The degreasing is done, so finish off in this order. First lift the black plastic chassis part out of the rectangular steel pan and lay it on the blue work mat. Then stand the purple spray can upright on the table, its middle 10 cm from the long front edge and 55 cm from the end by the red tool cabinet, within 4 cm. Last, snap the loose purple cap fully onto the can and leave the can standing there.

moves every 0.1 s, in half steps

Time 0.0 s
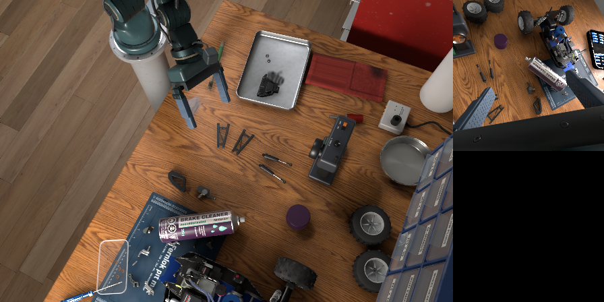C569 R477709351526574438442461429110

R500500500500500500477
R502502502500496502500
R503504505496490507500
R507510507495480515500
R512516513491468525500
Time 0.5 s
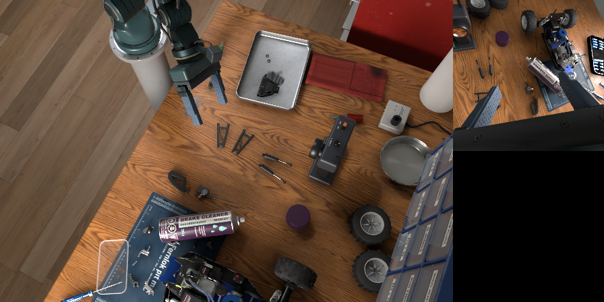C569 R478710352526574438451455425087

R516522520489456532500
R519524524486448538500
R521528525483442541500
R521528525483442541500
R519528526483440541500
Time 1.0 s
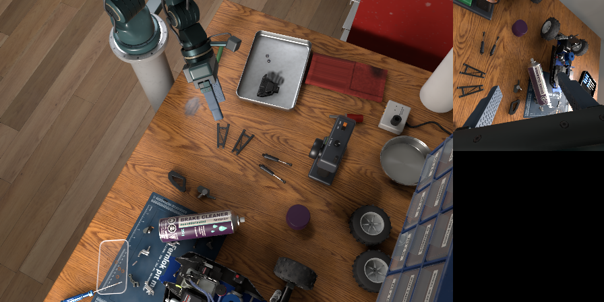C569 R483716358529576441506437422087

R519528526481440541500
R519528526481440541500
R519528526481440541500
R517528528481440541500
R517526528481440541500
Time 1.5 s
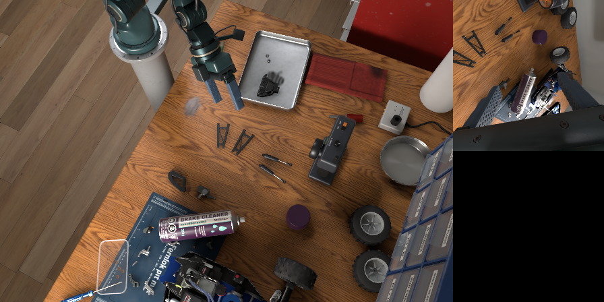C569 R488723365531577444562439451087

R517526526482440539500
R517528526482440539500
R517528528480440539500
R517528528480438539500
R517526528480438539500
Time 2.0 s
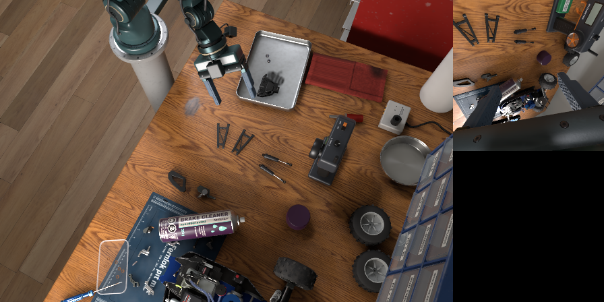C569 R491729371533578447591459496087

R515526528480440537500
R514528530478438536500
R515528528478438536500
R515528528478438536500
R515526528478438536500
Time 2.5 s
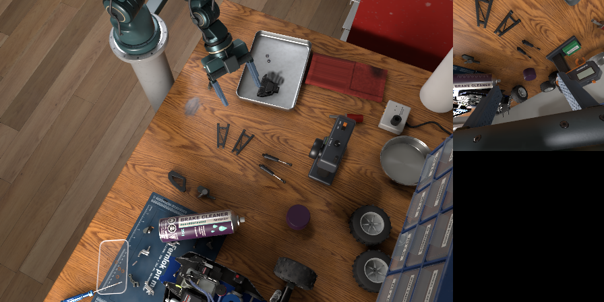C569 R496737378535580451584496554087

R515526528479438534500
R514526530479438534500
R512528529479438534500
R512528529477438534500
R513526527477438532500
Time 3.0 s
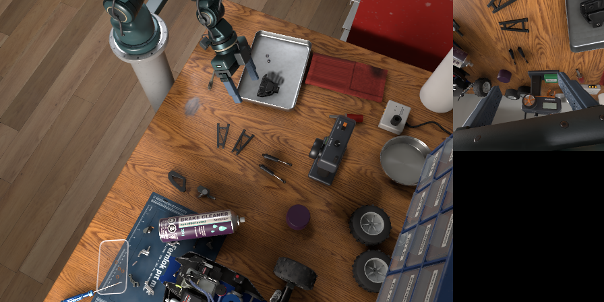C569 R499743385536581454547527584087

R513526527477438532500
R510526529477436532500
R510528529477438532500
R510528529477436532500
R512526529475436532500
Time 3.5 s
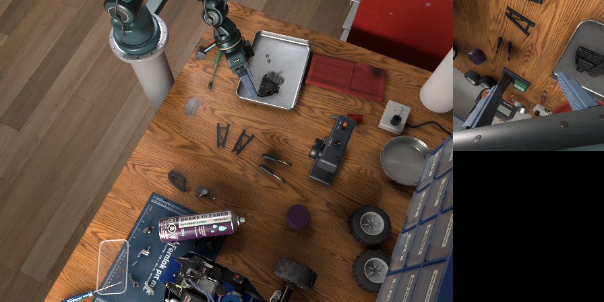C569 R502750392537583458482551584087

R510526529475436530500
R510526529475436530500
R508528528477438530500
R508526528477438530500
R508526528479440530500
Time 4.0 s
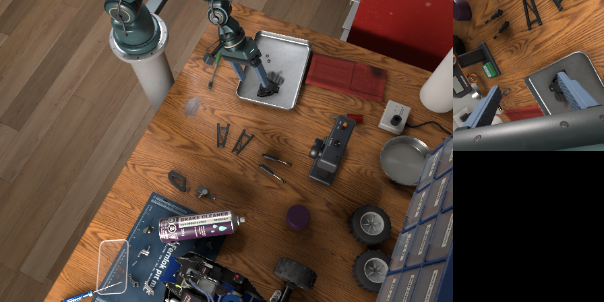C569 R504757400538584461431553549087

R507524526479444530500
R507524526480446527500
R507524524479444522500
R507524526478440520500
R507524526476436519500
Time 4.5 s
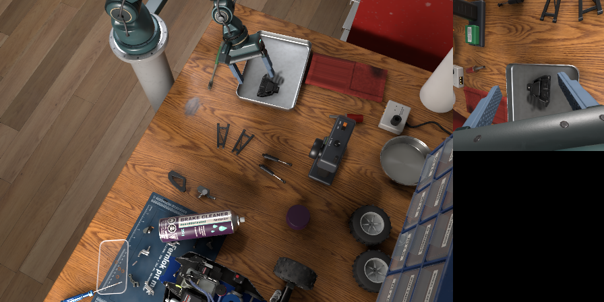C569 R506763406538585464409540499087

R506524528475436521500
R508526528475436521500
R508526530475434523500
R506526530475434523500
R507528526473438521500
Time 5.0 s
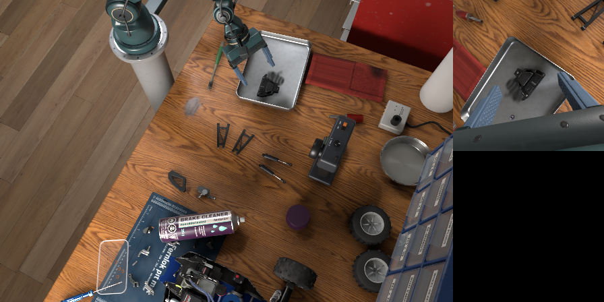C569 R508769413541585467420517443087

R508534522474444517500
R509542516475454511500
R511544508479468504500
R510540502484482497500
R508532500489490494500
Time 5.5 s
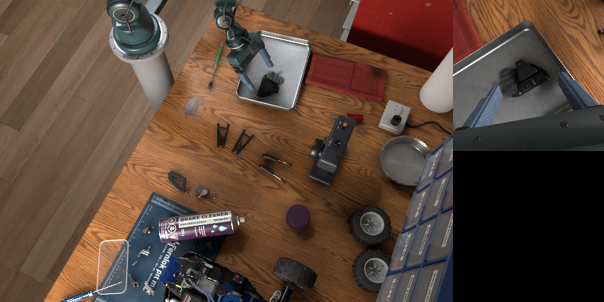C569 R510778416546582465440500420087

R504520499
hold
R500500500500500498500
hold
hold
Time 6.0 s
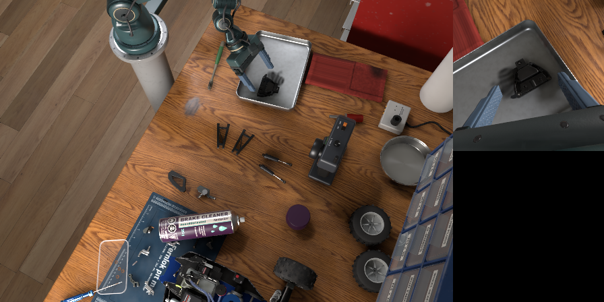C569 R510781416549580465441500419087

R500502498498502498494
R501504494495502495500
R502506490491504492500
R504506489490504488500
R506508489489502485500
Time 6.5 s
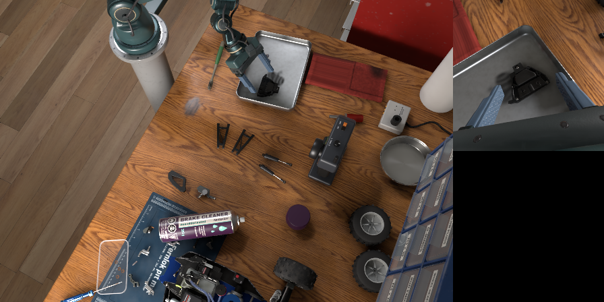C569 R511782414553575459439500421081

R506508489487502483500
R508514491489502485500
R507518495492500488500
R505524497495500493500
R502526498497500495500
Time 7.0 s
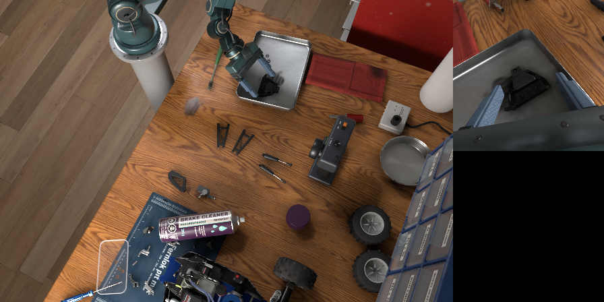C569 R512786412559566454439500421081

R500522498
R500514498
R500506498
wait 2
R500500500500500500460
R500500500500500500460
R500500500500500500460
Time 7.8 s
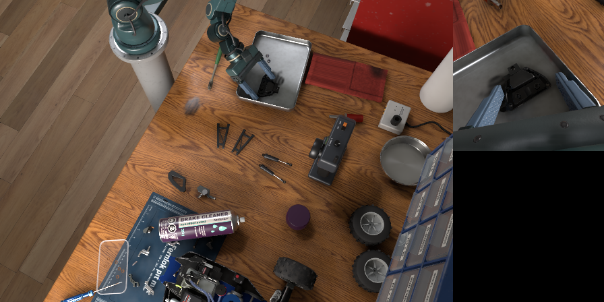C569 R512789412560565454439500421081

hold
R500500500500500500460
R500500500500500500460
R500500500500500500460
hold
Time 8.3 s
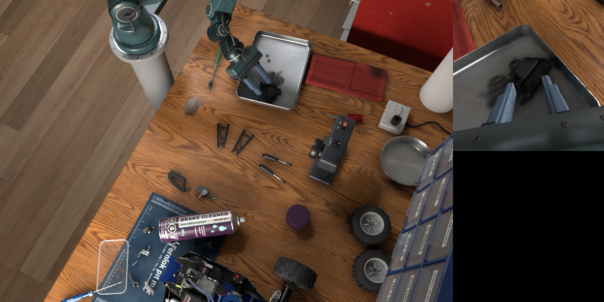C569 R512789412560565454439500421041

hold
hold
hold
hold
hold
hold
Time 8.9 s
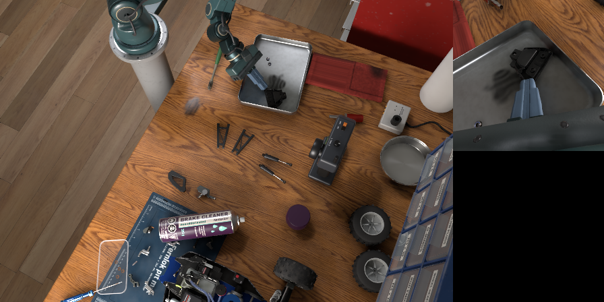C569 R512788412560565454439500421000

R500498498500504500540
R503490496500508500540
R506476493498516500540
R506466491496522499540
R508466491495530497540
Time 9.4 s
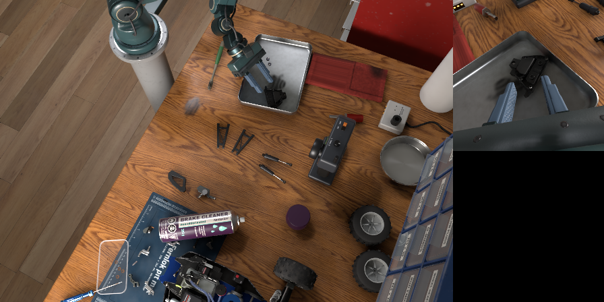C569 R513784411554564446430499429049

R510470492495534497540
R514480491496536497500
R515488489496536497500
R517494489496536497500
R516494491494534499500
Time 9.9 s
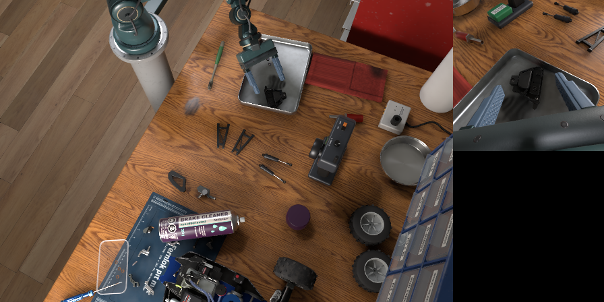C569 R517780408537561430412499453079

R516496491496534499500
R516496491496536497500
R514496491496534497500
R512496492496528497500
R507498495496520499500
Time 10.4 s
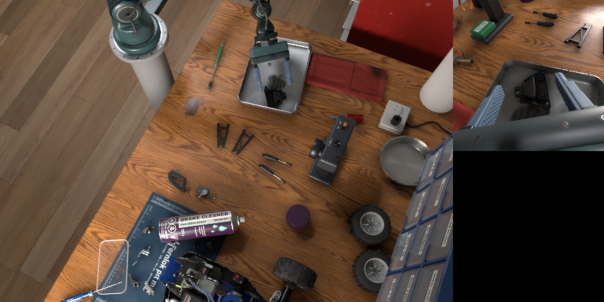C569 R520779406517558420402500479079

R505498497498512500500
hold
hold
hold
R501506496500500500494
R501514494
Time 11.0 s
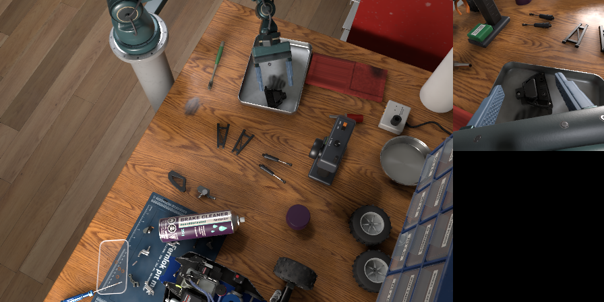C569 R521779406514557419402500482079

R502524490
R502532488
R502536490
R501536494
R500526498
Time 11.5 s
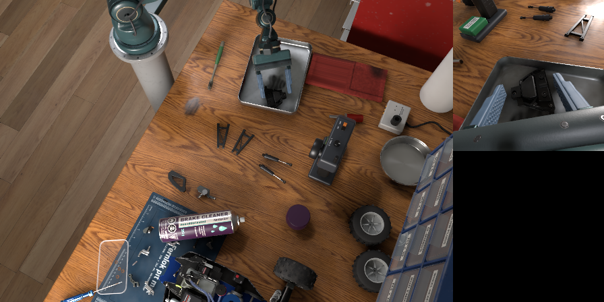C569 R521786403514557419402499483073

R500516498
R500508500
R500504500500502500500
hold
hold
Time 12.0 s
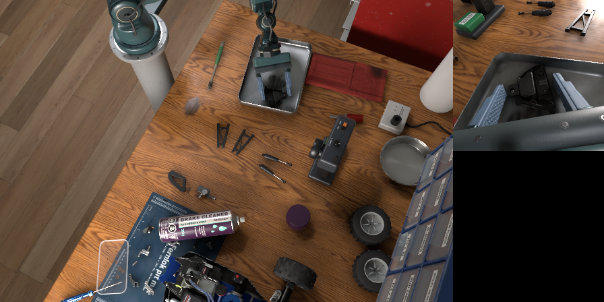C569 R521789403513557419401500483073

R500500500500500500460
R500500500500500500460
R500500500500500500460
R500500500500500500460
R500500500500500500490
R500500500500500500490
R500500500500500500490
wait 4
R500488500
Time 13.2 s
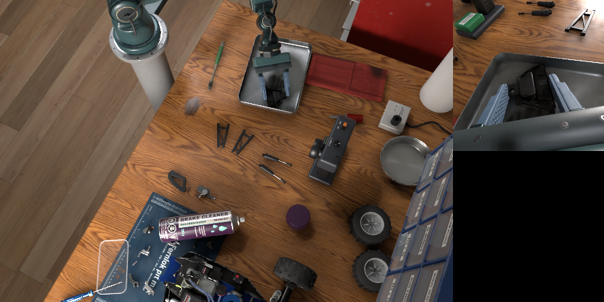C569 R521789403513557419401500483061

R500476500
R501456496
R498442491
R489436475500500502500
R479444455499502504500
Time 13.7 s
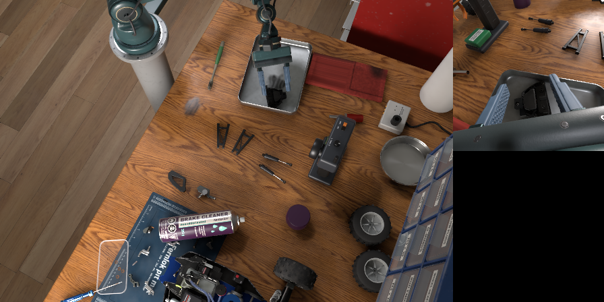C569 R520776400513558419401499483063

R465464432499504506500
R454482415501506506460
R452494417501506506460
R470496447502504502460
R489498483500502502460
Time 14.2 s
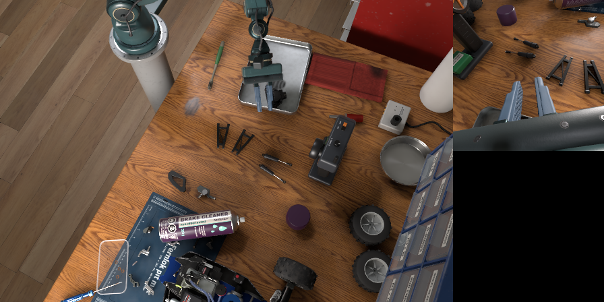C569 R511773384508559419401495487010

R500500500500500500480
hold
hold
R504502509500500500540
R509502518500500498540
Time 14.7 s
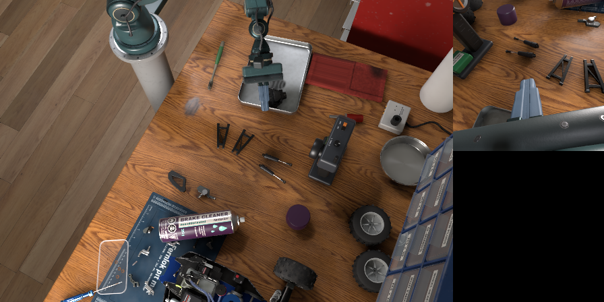C569 R512773385508559419401495487000

R517506534498498498540
R524508550499498496540
R530514563499498496540
R532516570499498494540
R531520566499498496532
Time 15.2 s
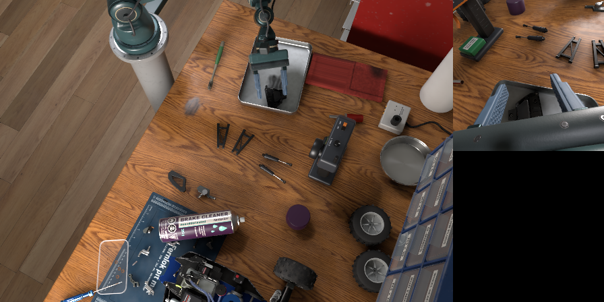C569 R517775397511557419401498486066

R525520556
R516518540500500498500
R509514524
R504508509
R502504502
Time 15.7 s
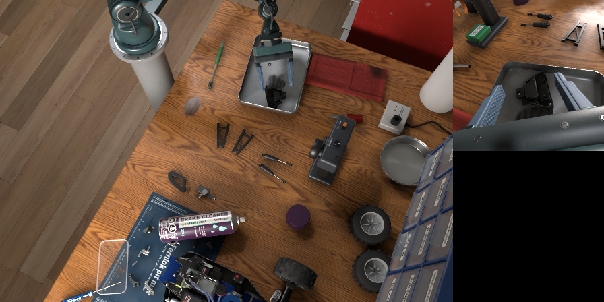C569 R521779406512557419401500485078

hold
hold
R501504496500500500496
R500512492
R500524490500502500500
R500532490
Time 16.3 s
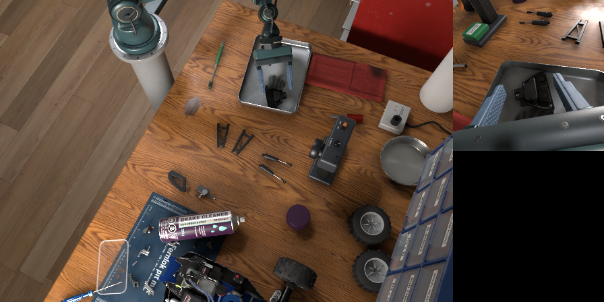C569 R521781405512557419401500486074

R502536490500502500500
R500534492
R501526496
R500516498
R500508500
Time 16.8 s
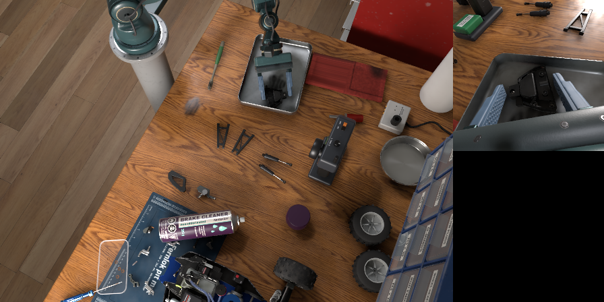C569 R521789403511557419401500487074

hold
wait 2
R500500500500500500460
R500500500500500500460
R500500500500500500460
hold
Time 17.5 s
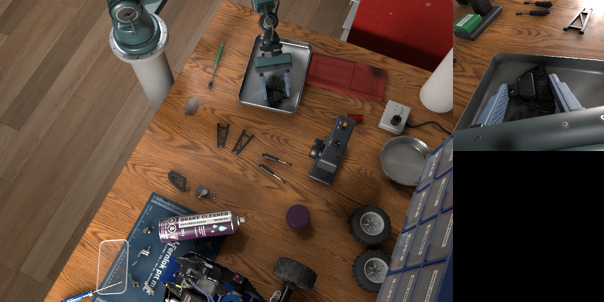C569 R521789403511557419401500487062

R500500500500500500490
R500500500500500500490
R500500500500500500490
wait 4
R500490500
R500476500
R498454498
R496442491
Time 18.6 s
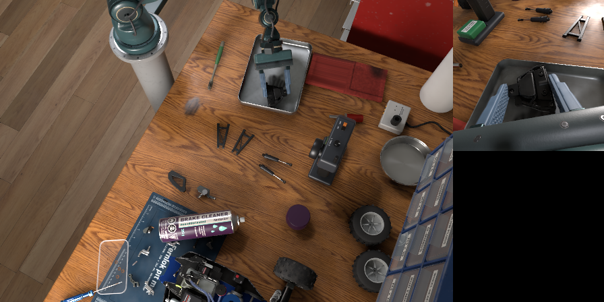C569 R521783403511557419401500486061

R489438473500502502500
R481446455499502504500
R467462432501504506500
R454480415501504506500
R444492405501506506500
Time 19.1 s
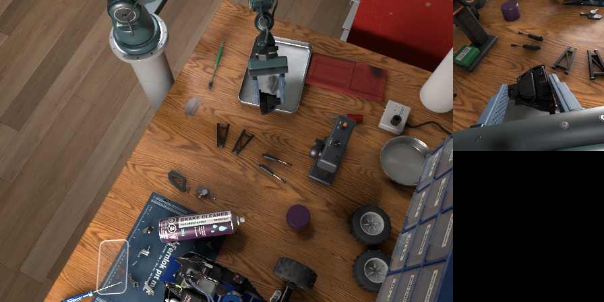C569 R514773388507558419401496489061

R438496403501506506500
R434496403501508506500
R432498406501508504500
R427498409502510502500
R422498412502510502500
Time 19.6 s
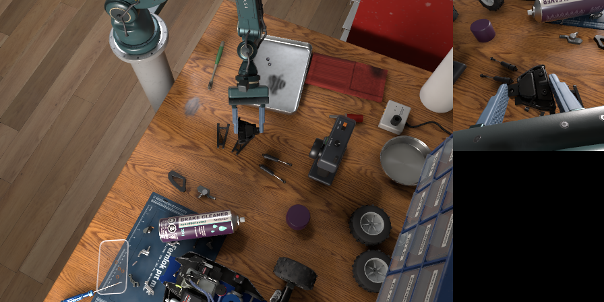C569 R497773365499559420400492496061

R420496414502512502500
R419496420502512500500
R414498421502512498500
R411498424500514498500
R409498428498514498500
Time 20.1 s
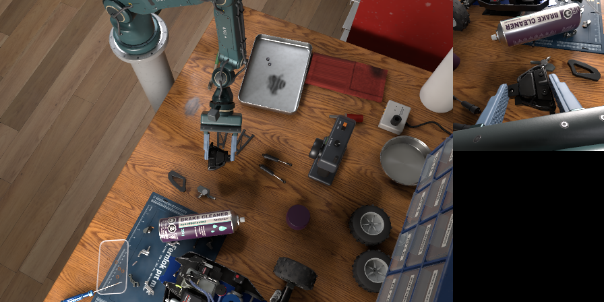C569 R478772347491561421400493505061

R406496431498514498500
R403496435499514496500
R402496439497516495500
R400496442497516495500
R397498446495514495500
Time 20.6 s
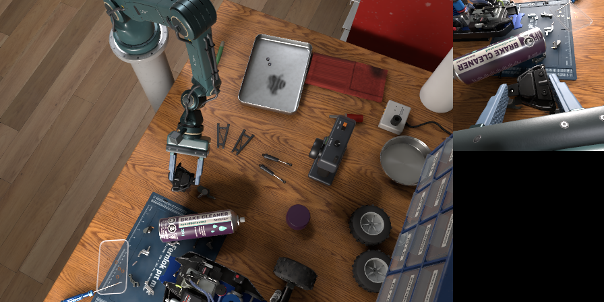C569 R451771329483560422402497519061

R402504451495514495500
R411512455495512497500
R430520461496510499500
R449528469496506499500
R474528478498504500500
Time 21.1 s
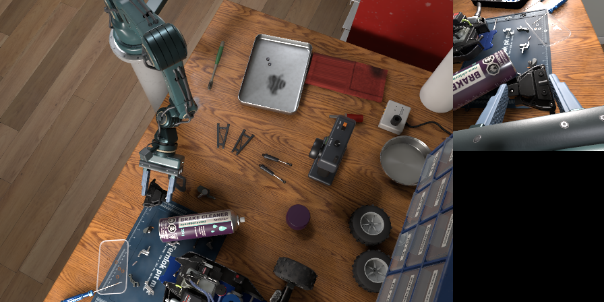C569 R433776319478557421404500527061

R489524485
R497514493
hold
hold
hold
R499504496
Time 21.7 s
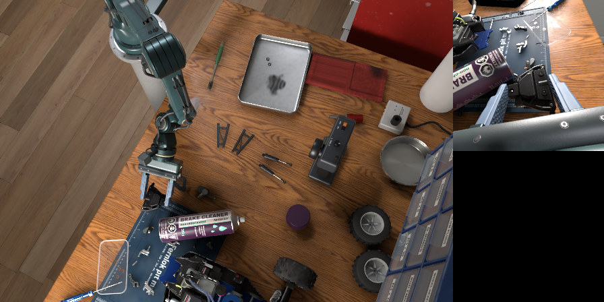C569 R432778318477557421404500528061

R498510491
R497518485
R495524483
R495528483
R497532487
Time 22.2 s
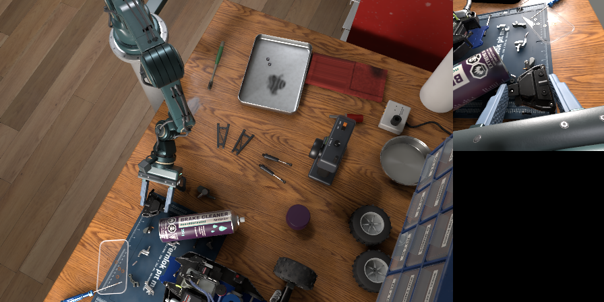C569 R432783315477557421404500528061

R498528491
R498526498
R500518500
R500512500
hold
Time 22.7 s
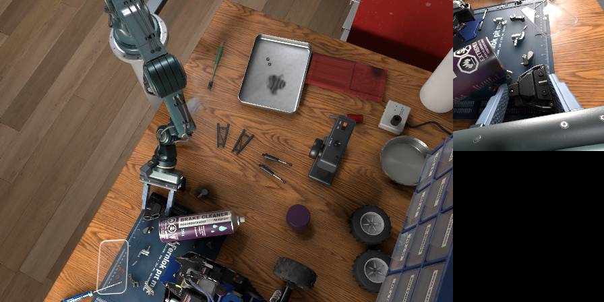C569 R431788314477557421404500528061

hold
R500500500
hold
hold
R500500500500500500512
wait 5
R502490502
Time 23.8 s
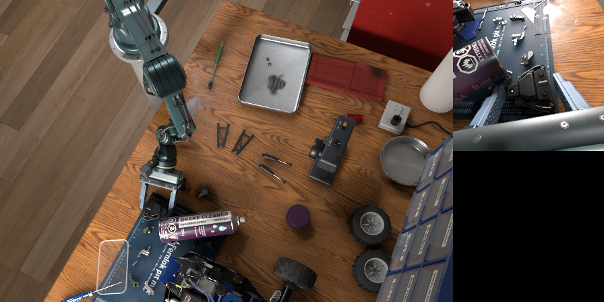C569 R431788314477557421404500528073

R501476504
R504452509
R505434513
R508424512499506494500
R508428510497516487500
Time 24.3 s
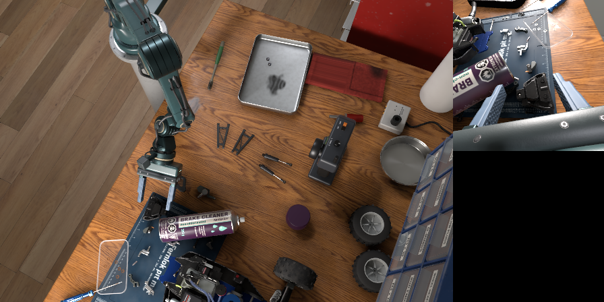C569 R432776316477557421404501529073

R512444502492528478500
R515464497488540469500
R517480489486550460500
R519490486483554456500
R518494483480556457500
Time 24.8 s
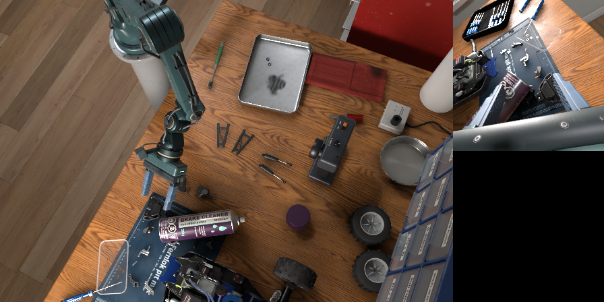C569 R435768315468558425420526554073

R517496485476558456500
R517496485476558458500
R519496488474556458500
R519496488474556458500
R519496488472556459500
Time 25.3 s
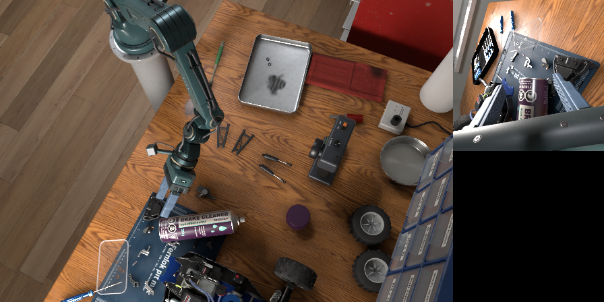C569 R440766312454558432469561573073

R519496488472558459500
R519496490471556461500
R519496490469556461500
R519496490469556463500
R519496490469558463500
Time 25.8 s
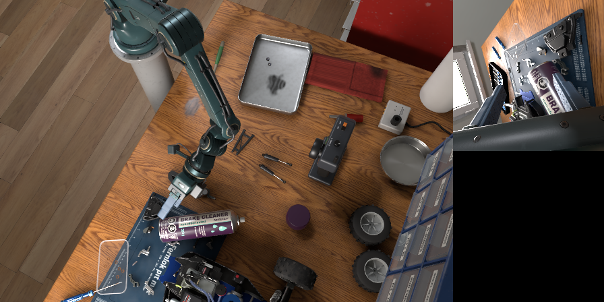C569 R445765309443560444532579552073

R519498490469558463500
R518498491468558465500
R520498492468558465500
R520498492466560466500
R520498492468560467500
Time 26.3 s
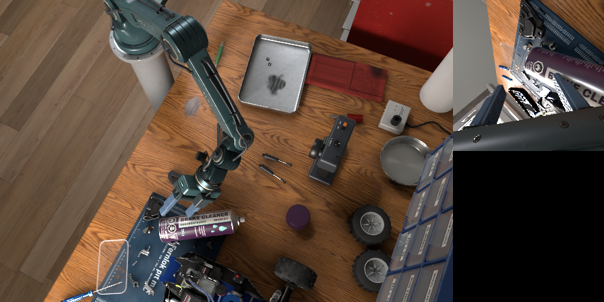C569 R450765307437565457568572510073

R520498492468560469500
R520498492468560469500
R520500492468562469500
R520498492470562469500
R522498492471562472500
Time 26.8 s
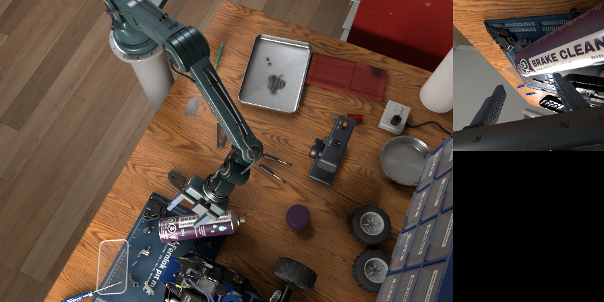C569 R455764304437573473573544448073

R524498493471564472500
R524500493471564474500
R524500495473564474500
R524502495474562476500
R522506492476560477500
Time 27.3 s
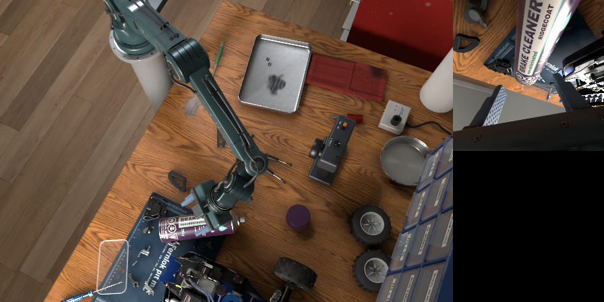C569 R460764303443581486544516412073

R520516494481550482500
R515522497487538485500
R511524498493522493500
R502520498497510495500
hold
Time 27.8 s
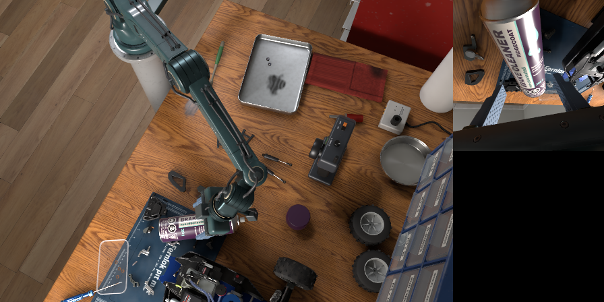C569 R464769302450587494512500401073

R500504500
R500500500500500500500
hold
R500500500
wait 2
R498506500500500500516
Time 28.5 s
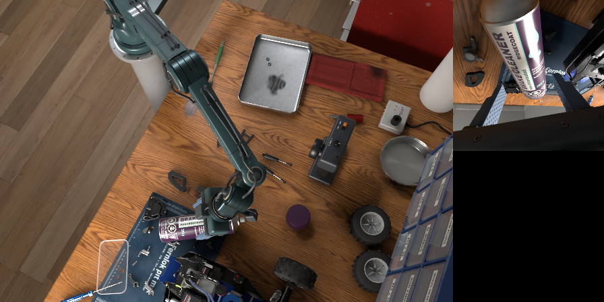C569 R464769302451587494512500401073

R494514499
R490528498500500502500
R490538498
R492548498
R492550498
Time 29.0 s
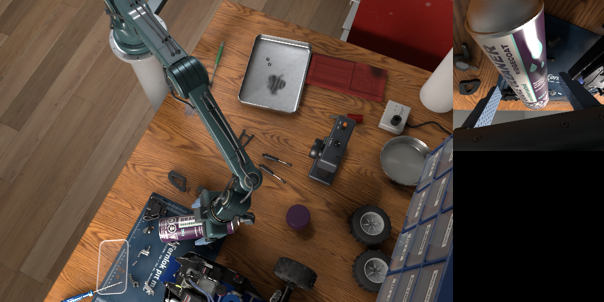C569 R462778302450586494512500401089

R496548499
R498540502
R500528500
R500518500
R500510500
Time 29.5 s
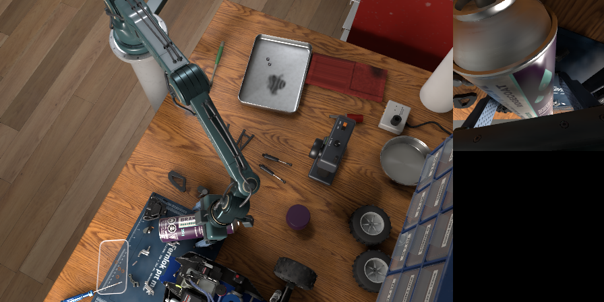C569 R462785302450586494512500401089

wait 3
R500500500500500500460
R500500500500500500460
R500500500500500500460
hold
R500500500500500500460
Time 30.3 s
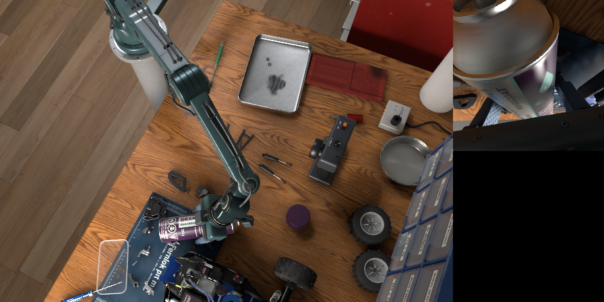C569 R462786302450586494512500401073

R500500500500500500460
R500500500500500500490
R500500500500500500490
R500500500500500500490
hold
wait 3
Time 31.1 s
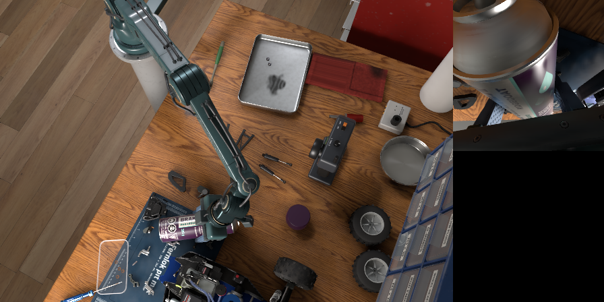C569 R462786302450586494512500401066

R500490500
R500476500
R500448498
R500428498
R499414504504494503500
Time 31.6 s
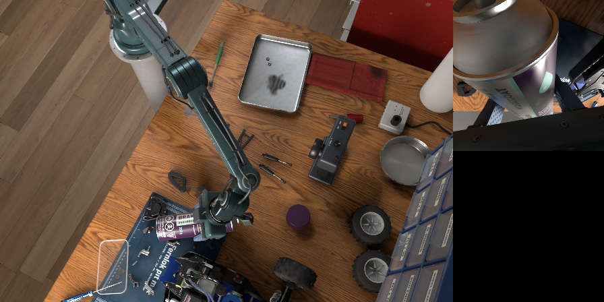C569 R462776301450586494512500401066

R497418514509488506500
R495432525516474510500
R489452534522464513500
R485472544529452516500
R484482550535446518500
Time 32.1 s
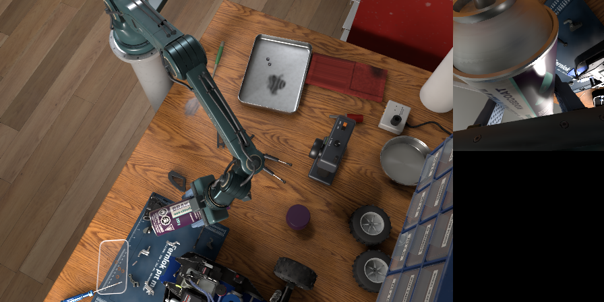C569 R459763309444582493539520410066

R483486552537442518500
R483488552539442518500
R483490552539442518500
R483488554541442519500
R483488552541444519500
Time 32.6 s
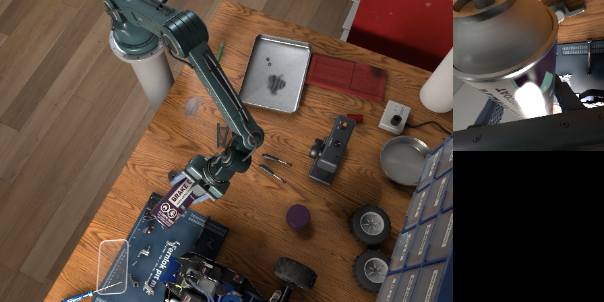C569 R455761322436576489570552452066

R483488552541444521500
R484490550541444521500
R484488550541446521500
R484488550541446521500
R484488550543444521500
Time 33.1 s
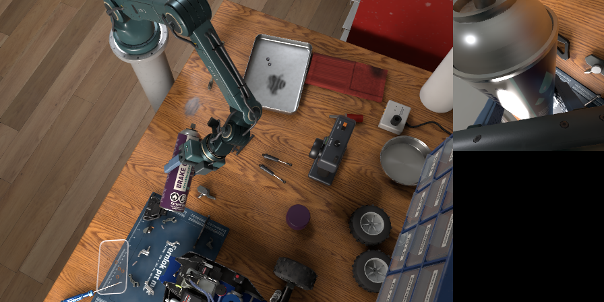C569 R451758334430569482569572509066

R484490548543446521500
R486490548543446521500
R484488548542446523500
R484488548542446525500
R484488548542448525500
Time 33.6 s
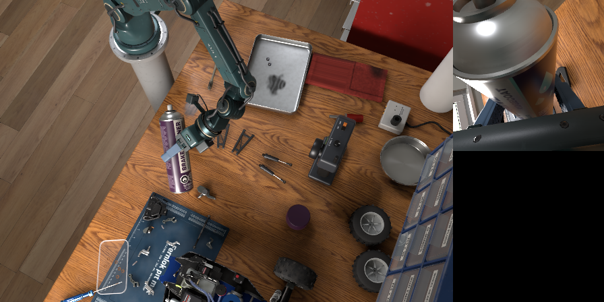C569 R447756346428563472537569562066

R486490546542448525500
R486490546542448525500
R486490546541448527500
R485490544541448529500
R485490542541448529500
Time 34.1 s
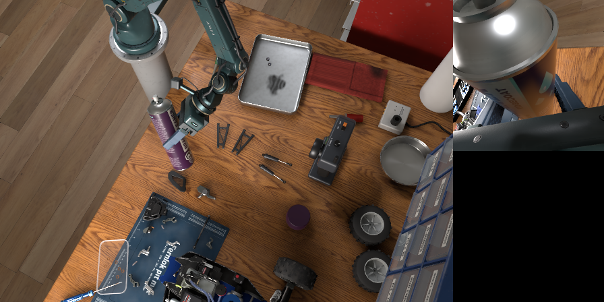C569 R443754357429559461488544589066

R485490542541448531500
R487492542539450530500
R488498540535452530500
R489504534531456529500
R490516527524466523500
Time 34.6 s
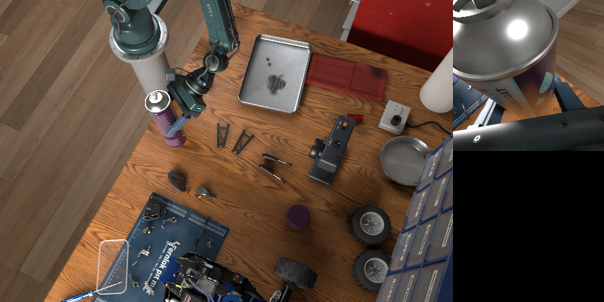C569 R440754367433555450445508583066

R494524517517478516500
R498528510511488508500
R499522506
R500514502
hold
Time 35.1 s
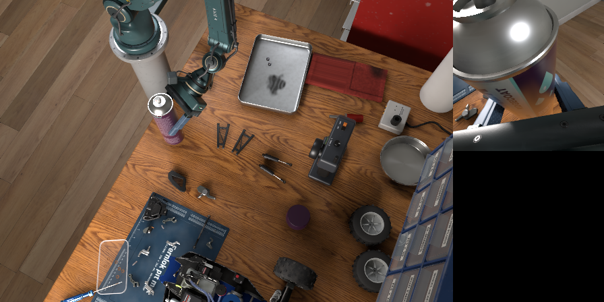C569 R439759369434554448438500579066

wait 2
R500500500
R500504500
R500512500
R502518500
R502522500
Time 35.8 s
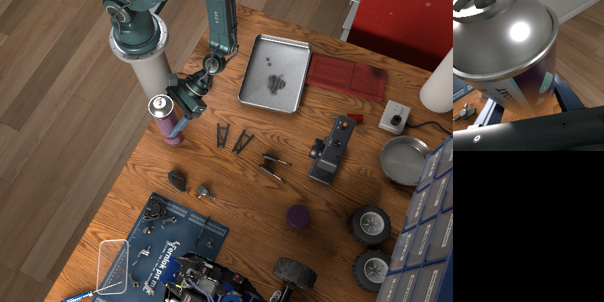C569 R439762368434554449439500579066

R502524502
R500524502
R500520500
R500514500
R500508500
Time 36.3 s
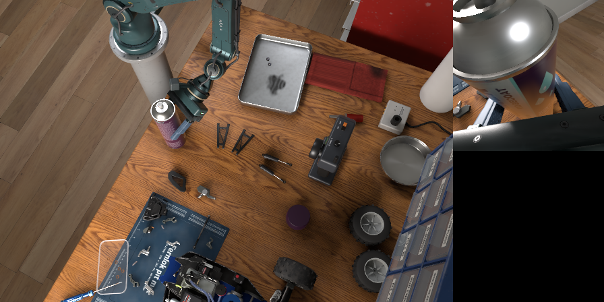C569 R439767368434555448439500579066

hold
hold
R500506502500500500526
hold
hold
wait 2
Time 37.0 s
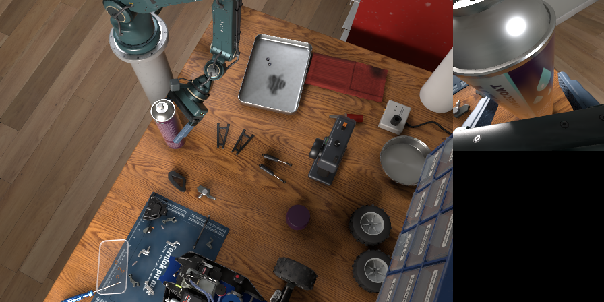C569 R439768369434554449439500579088

hold
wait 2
R509496506503500496500
R520492514506500493500
R537484526511500486500
R552478535517500479500
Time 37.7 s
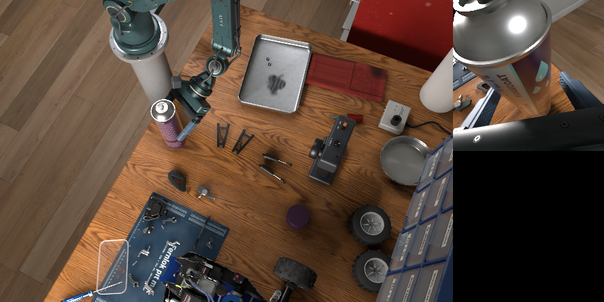C569 R443767371436559450439500579092

R566476534520496473500
R575480524522490472500
R581488494522482474500
R580498468517476477500
R579508443512468482500
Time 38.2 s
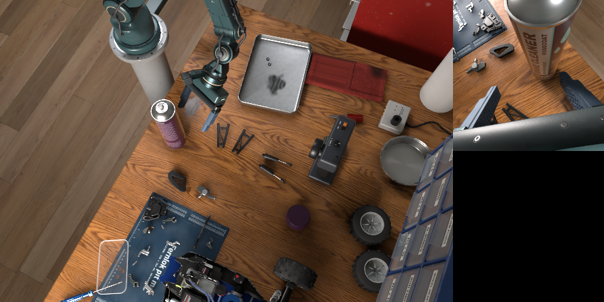C569 R461763373456579457431501572092

R578510430508462483500
R574512428503460486500
R574510428500460488500
R576510430498460491500
R574510430495458493500
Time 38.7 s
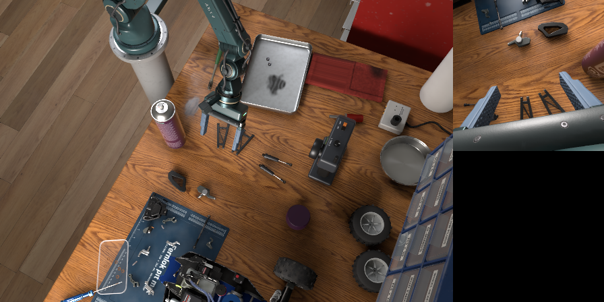C569 R480765356481584449411507545092

R573510433493458496500
R573508433490458498500
R573508435490460498500
R570508437488460498500
R572506439486460499500
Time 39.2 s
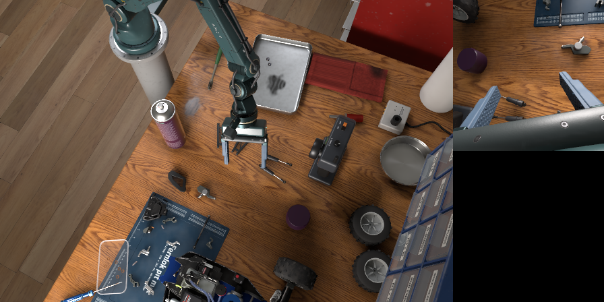C569 R498767340502580440401511511092

R572506439484460501500
R572506439481462502500
R570506439479464502500
R571506441477464501500
R569506445477466501500
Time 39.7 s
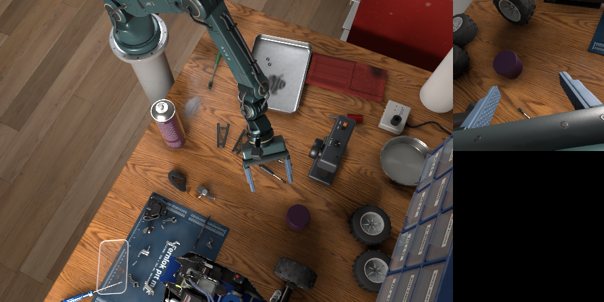C569 R516769324522570432403508478092

R567508442477468503500
R562514446477472503500
R551522451481480502500
R539528459487486501500
R525526468
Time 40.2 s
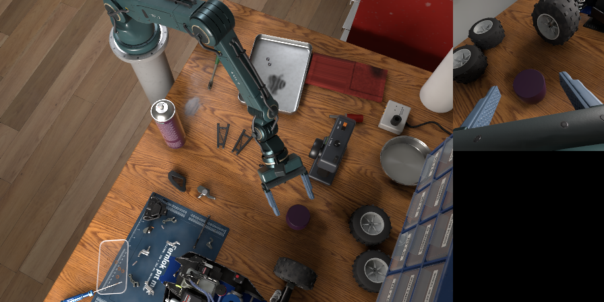C569 R529772313534559427409501458092

R512520480496498499500
R506512493
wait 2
R500500500
hold
R501502496500500500485
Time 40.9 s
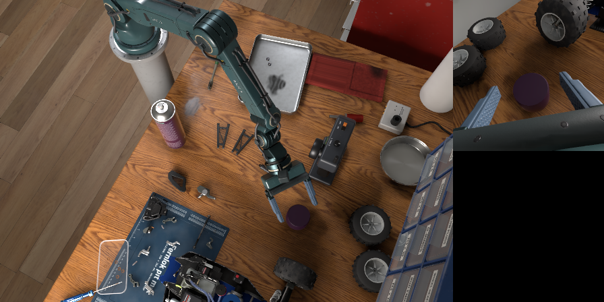C569 R531776309536557426410500456092

R504506493
R507512485
R510520480
R514528474
R511536476
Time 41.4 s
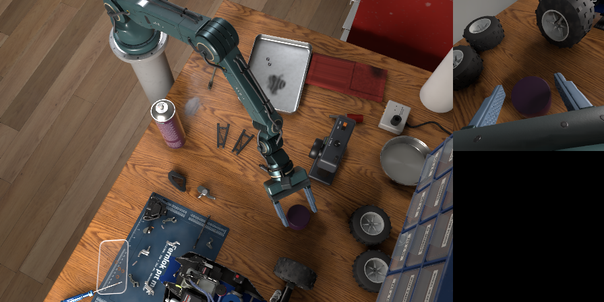C569 R533779306536557426410500456077

R508538481
R504536489
R503530495
R502520498
R500512498
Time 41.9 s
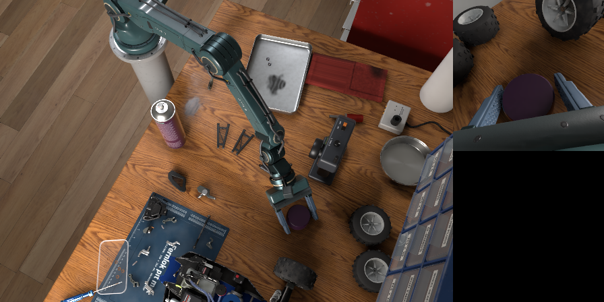C569 R535787302536557426410500456077

hold
R500502500
hold
hold
R500502500500500500497
hold
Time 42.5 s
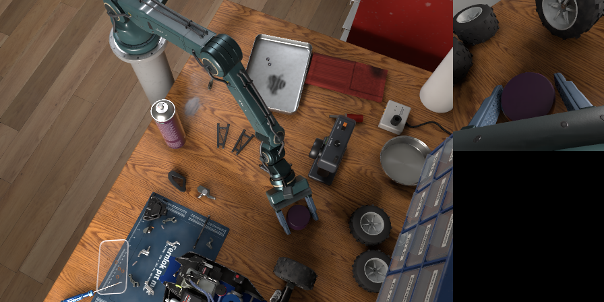C569 R535788302536557426410500456077

hold
hold
hold
R500500500500500500497
hold
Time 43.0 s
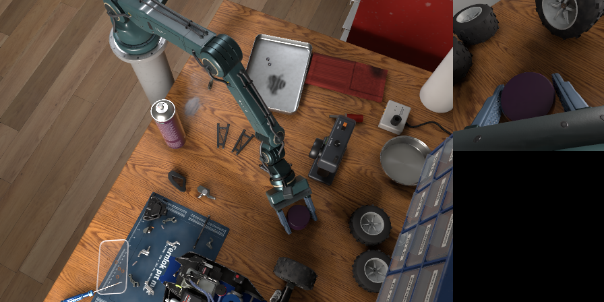C569 R535788302536557426410500456071

R500500500500500500497
hold
R500500500500500500497
hold
R500500500500500500497
hold
R500500500500500500497
R500500500500500500497
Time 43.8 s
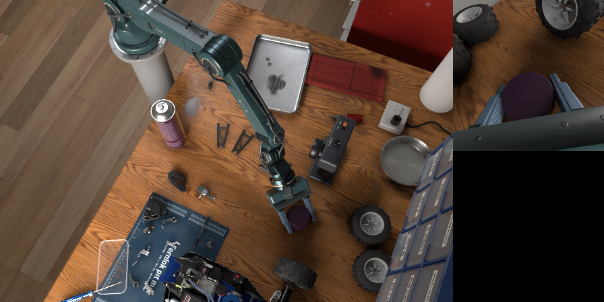C569 R535788302536557426410500456063

R500500500500500500497
hold
R500500500500500500497
hold
R500500500500500500497
R498496502
R496486507
R491470514502500500497
R486454526504502501500
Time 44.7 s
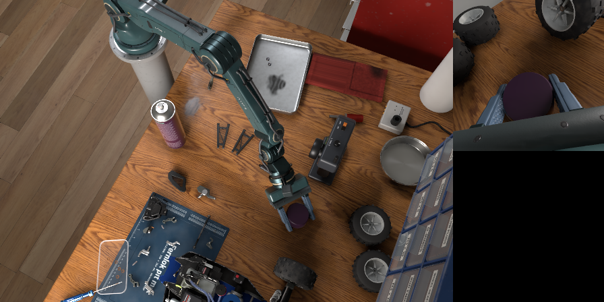C569 R534786304536557426410500456061

R472444535505508503500
R460442547509514506500
R444446552513520507500
R433450558517528508500
R424456560516534510497
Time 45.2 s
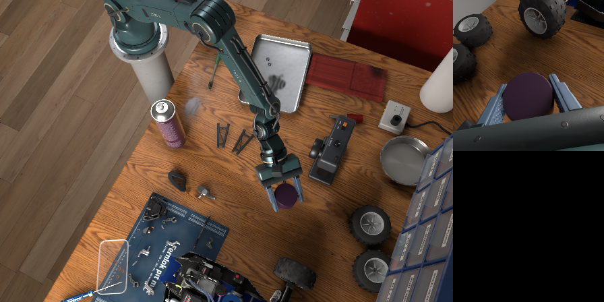C569 R523773315524565428405500468061

R424458562516536510500
R422458559514538509500
R422456561512540509500
R424456562509540508500
R425456564507540507500
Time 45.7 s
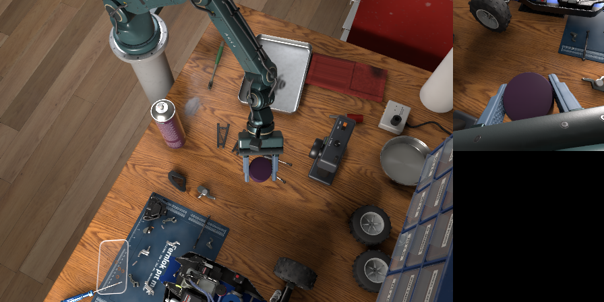C569 R504762330497574432400495499061

R426456562503540507500
R428456561500542508500
R430456561498542508500
R432456561497542505500
R432458562495542505500
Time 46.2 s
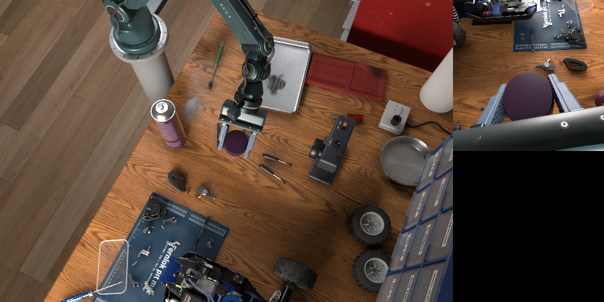C569 R488752344473573437405490529061

R434458560495540505500
R437458558493540505500
R439458559491540504500
R441460559489540506500
R441460559489538506500
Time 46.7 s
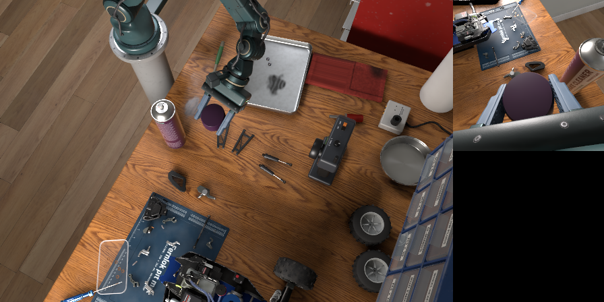C569 R471740360449567447423490563061

R441460559487538505500
R443460558485538505500
R448462555485536505500
R455466548487532503500
R466474538489524502500
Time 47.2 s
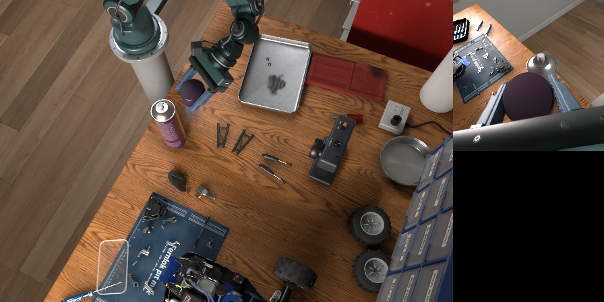C569 R458731374432560458446497584061

R476482526491518502500
R487492514
R495496505
R498500502500502500500
hold
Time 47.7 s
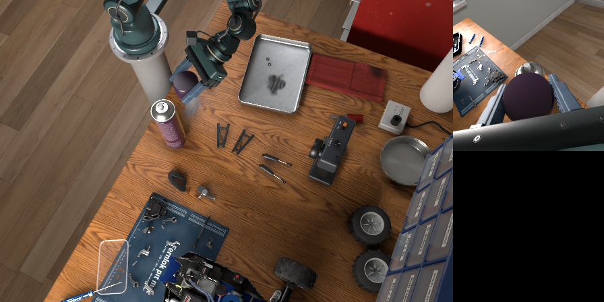C569 R454728377428557461453500588061

hold
R491500494
R480498488
R460496477
R445496470
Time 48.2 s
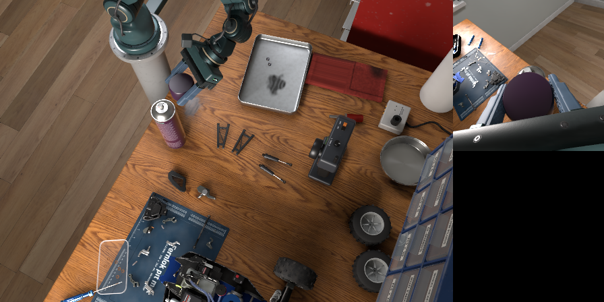C569 R452728376428557462453500588061

R436500466
R439506467
R454518474
R471528484
R487534493
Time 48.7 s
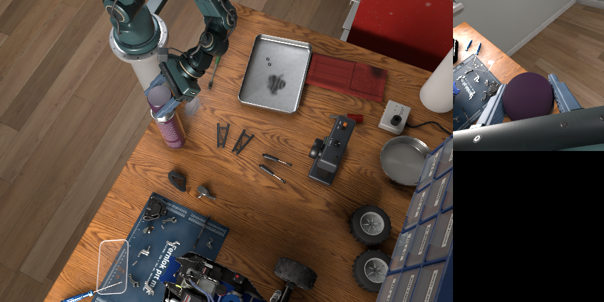C569 R438731368428557462453500588061

R494532499
R498528500
R500524500500500500507
R502518500
R500510500500500500507
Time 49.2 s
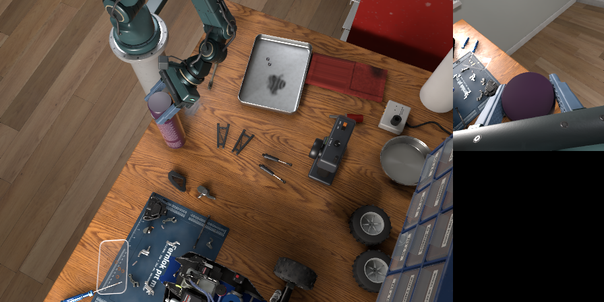C569 R437738368428557462453500588064

R500504500
hold
hold
R500502500500500500507
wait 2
R500500500500500500490
hold
R500502500
R500506500
R500508500
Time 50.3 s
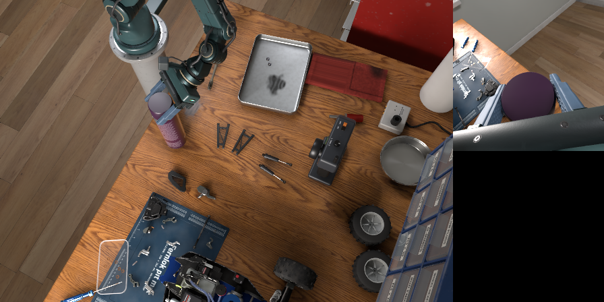C569 R437738368428557462453500588065

R500512500
R500514500
R502516500
hold
hold
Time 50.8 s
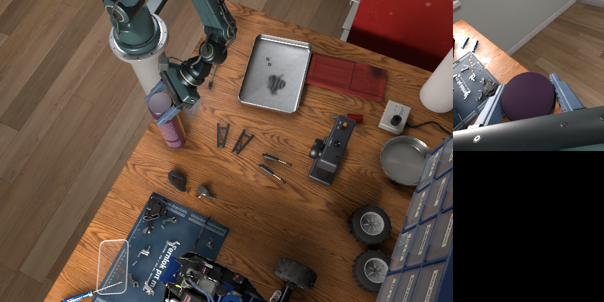C569 R437739368427557461453501588065

R502512500502498500506
R502508500
R502500500
R500494500
R500490500
R500486500
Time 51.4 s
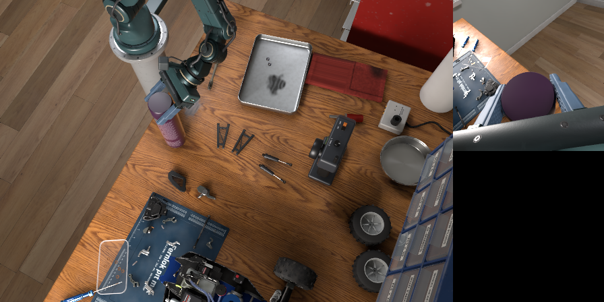C569 R437738368428557461452500588065

hold
hold
hold
R500502500
R500504500
R500508502
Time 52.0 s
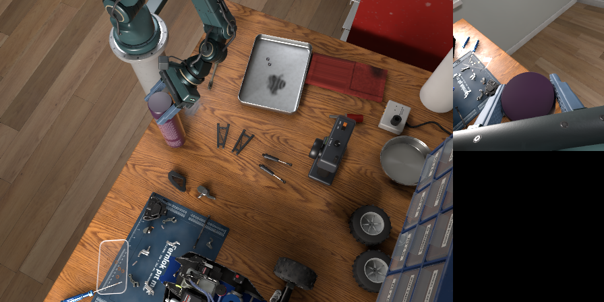C569 R437738368428557461453500588065

R500508502
hold
R502498500
hold
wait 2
R500500500500500500529
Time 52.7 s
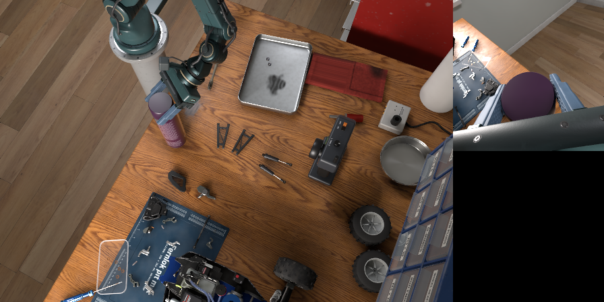C569 R437739368428557461453500588065

hold
hold
hold
hold
hold
R504498501
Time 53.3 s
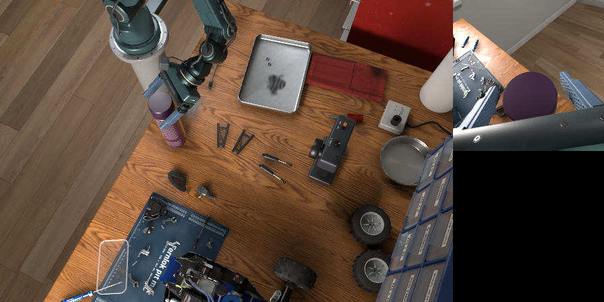C569 R437738368428557461453500588094

R511492504
R526482512
R543470521
R557458528
R568448535
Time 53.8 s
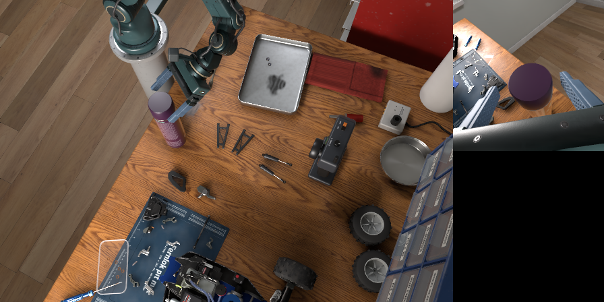C569 R443734371428557461453500588094

R572448537
R566452538
R551464531
R534474521
R520486512
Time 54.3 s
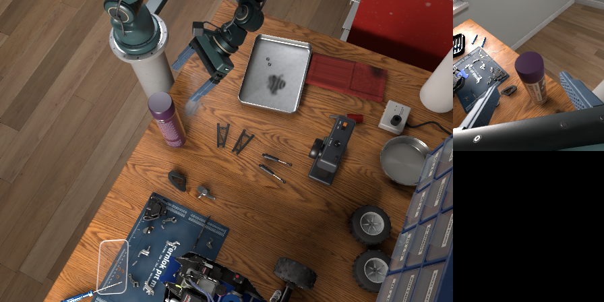C569 R459722380428557461452500588094

hold
hold
hold
hold
hold
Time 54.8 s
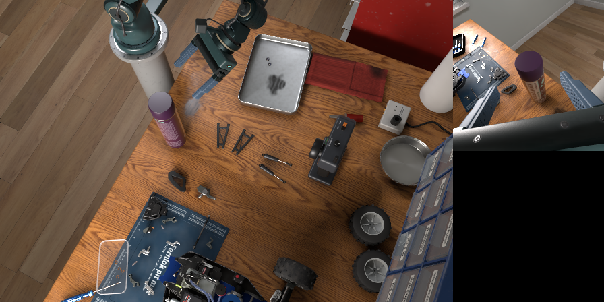C569 R460722380428557461453500588094

hold
hold
hold
hold
hold
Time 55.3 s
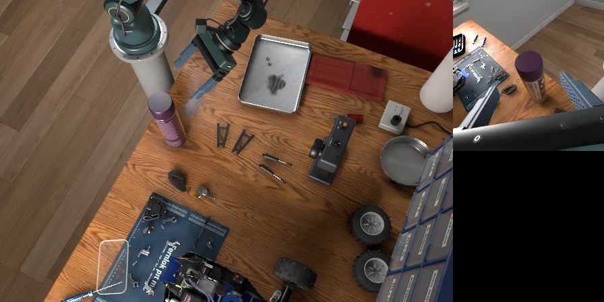C569 R460722380428557461453500588094

done
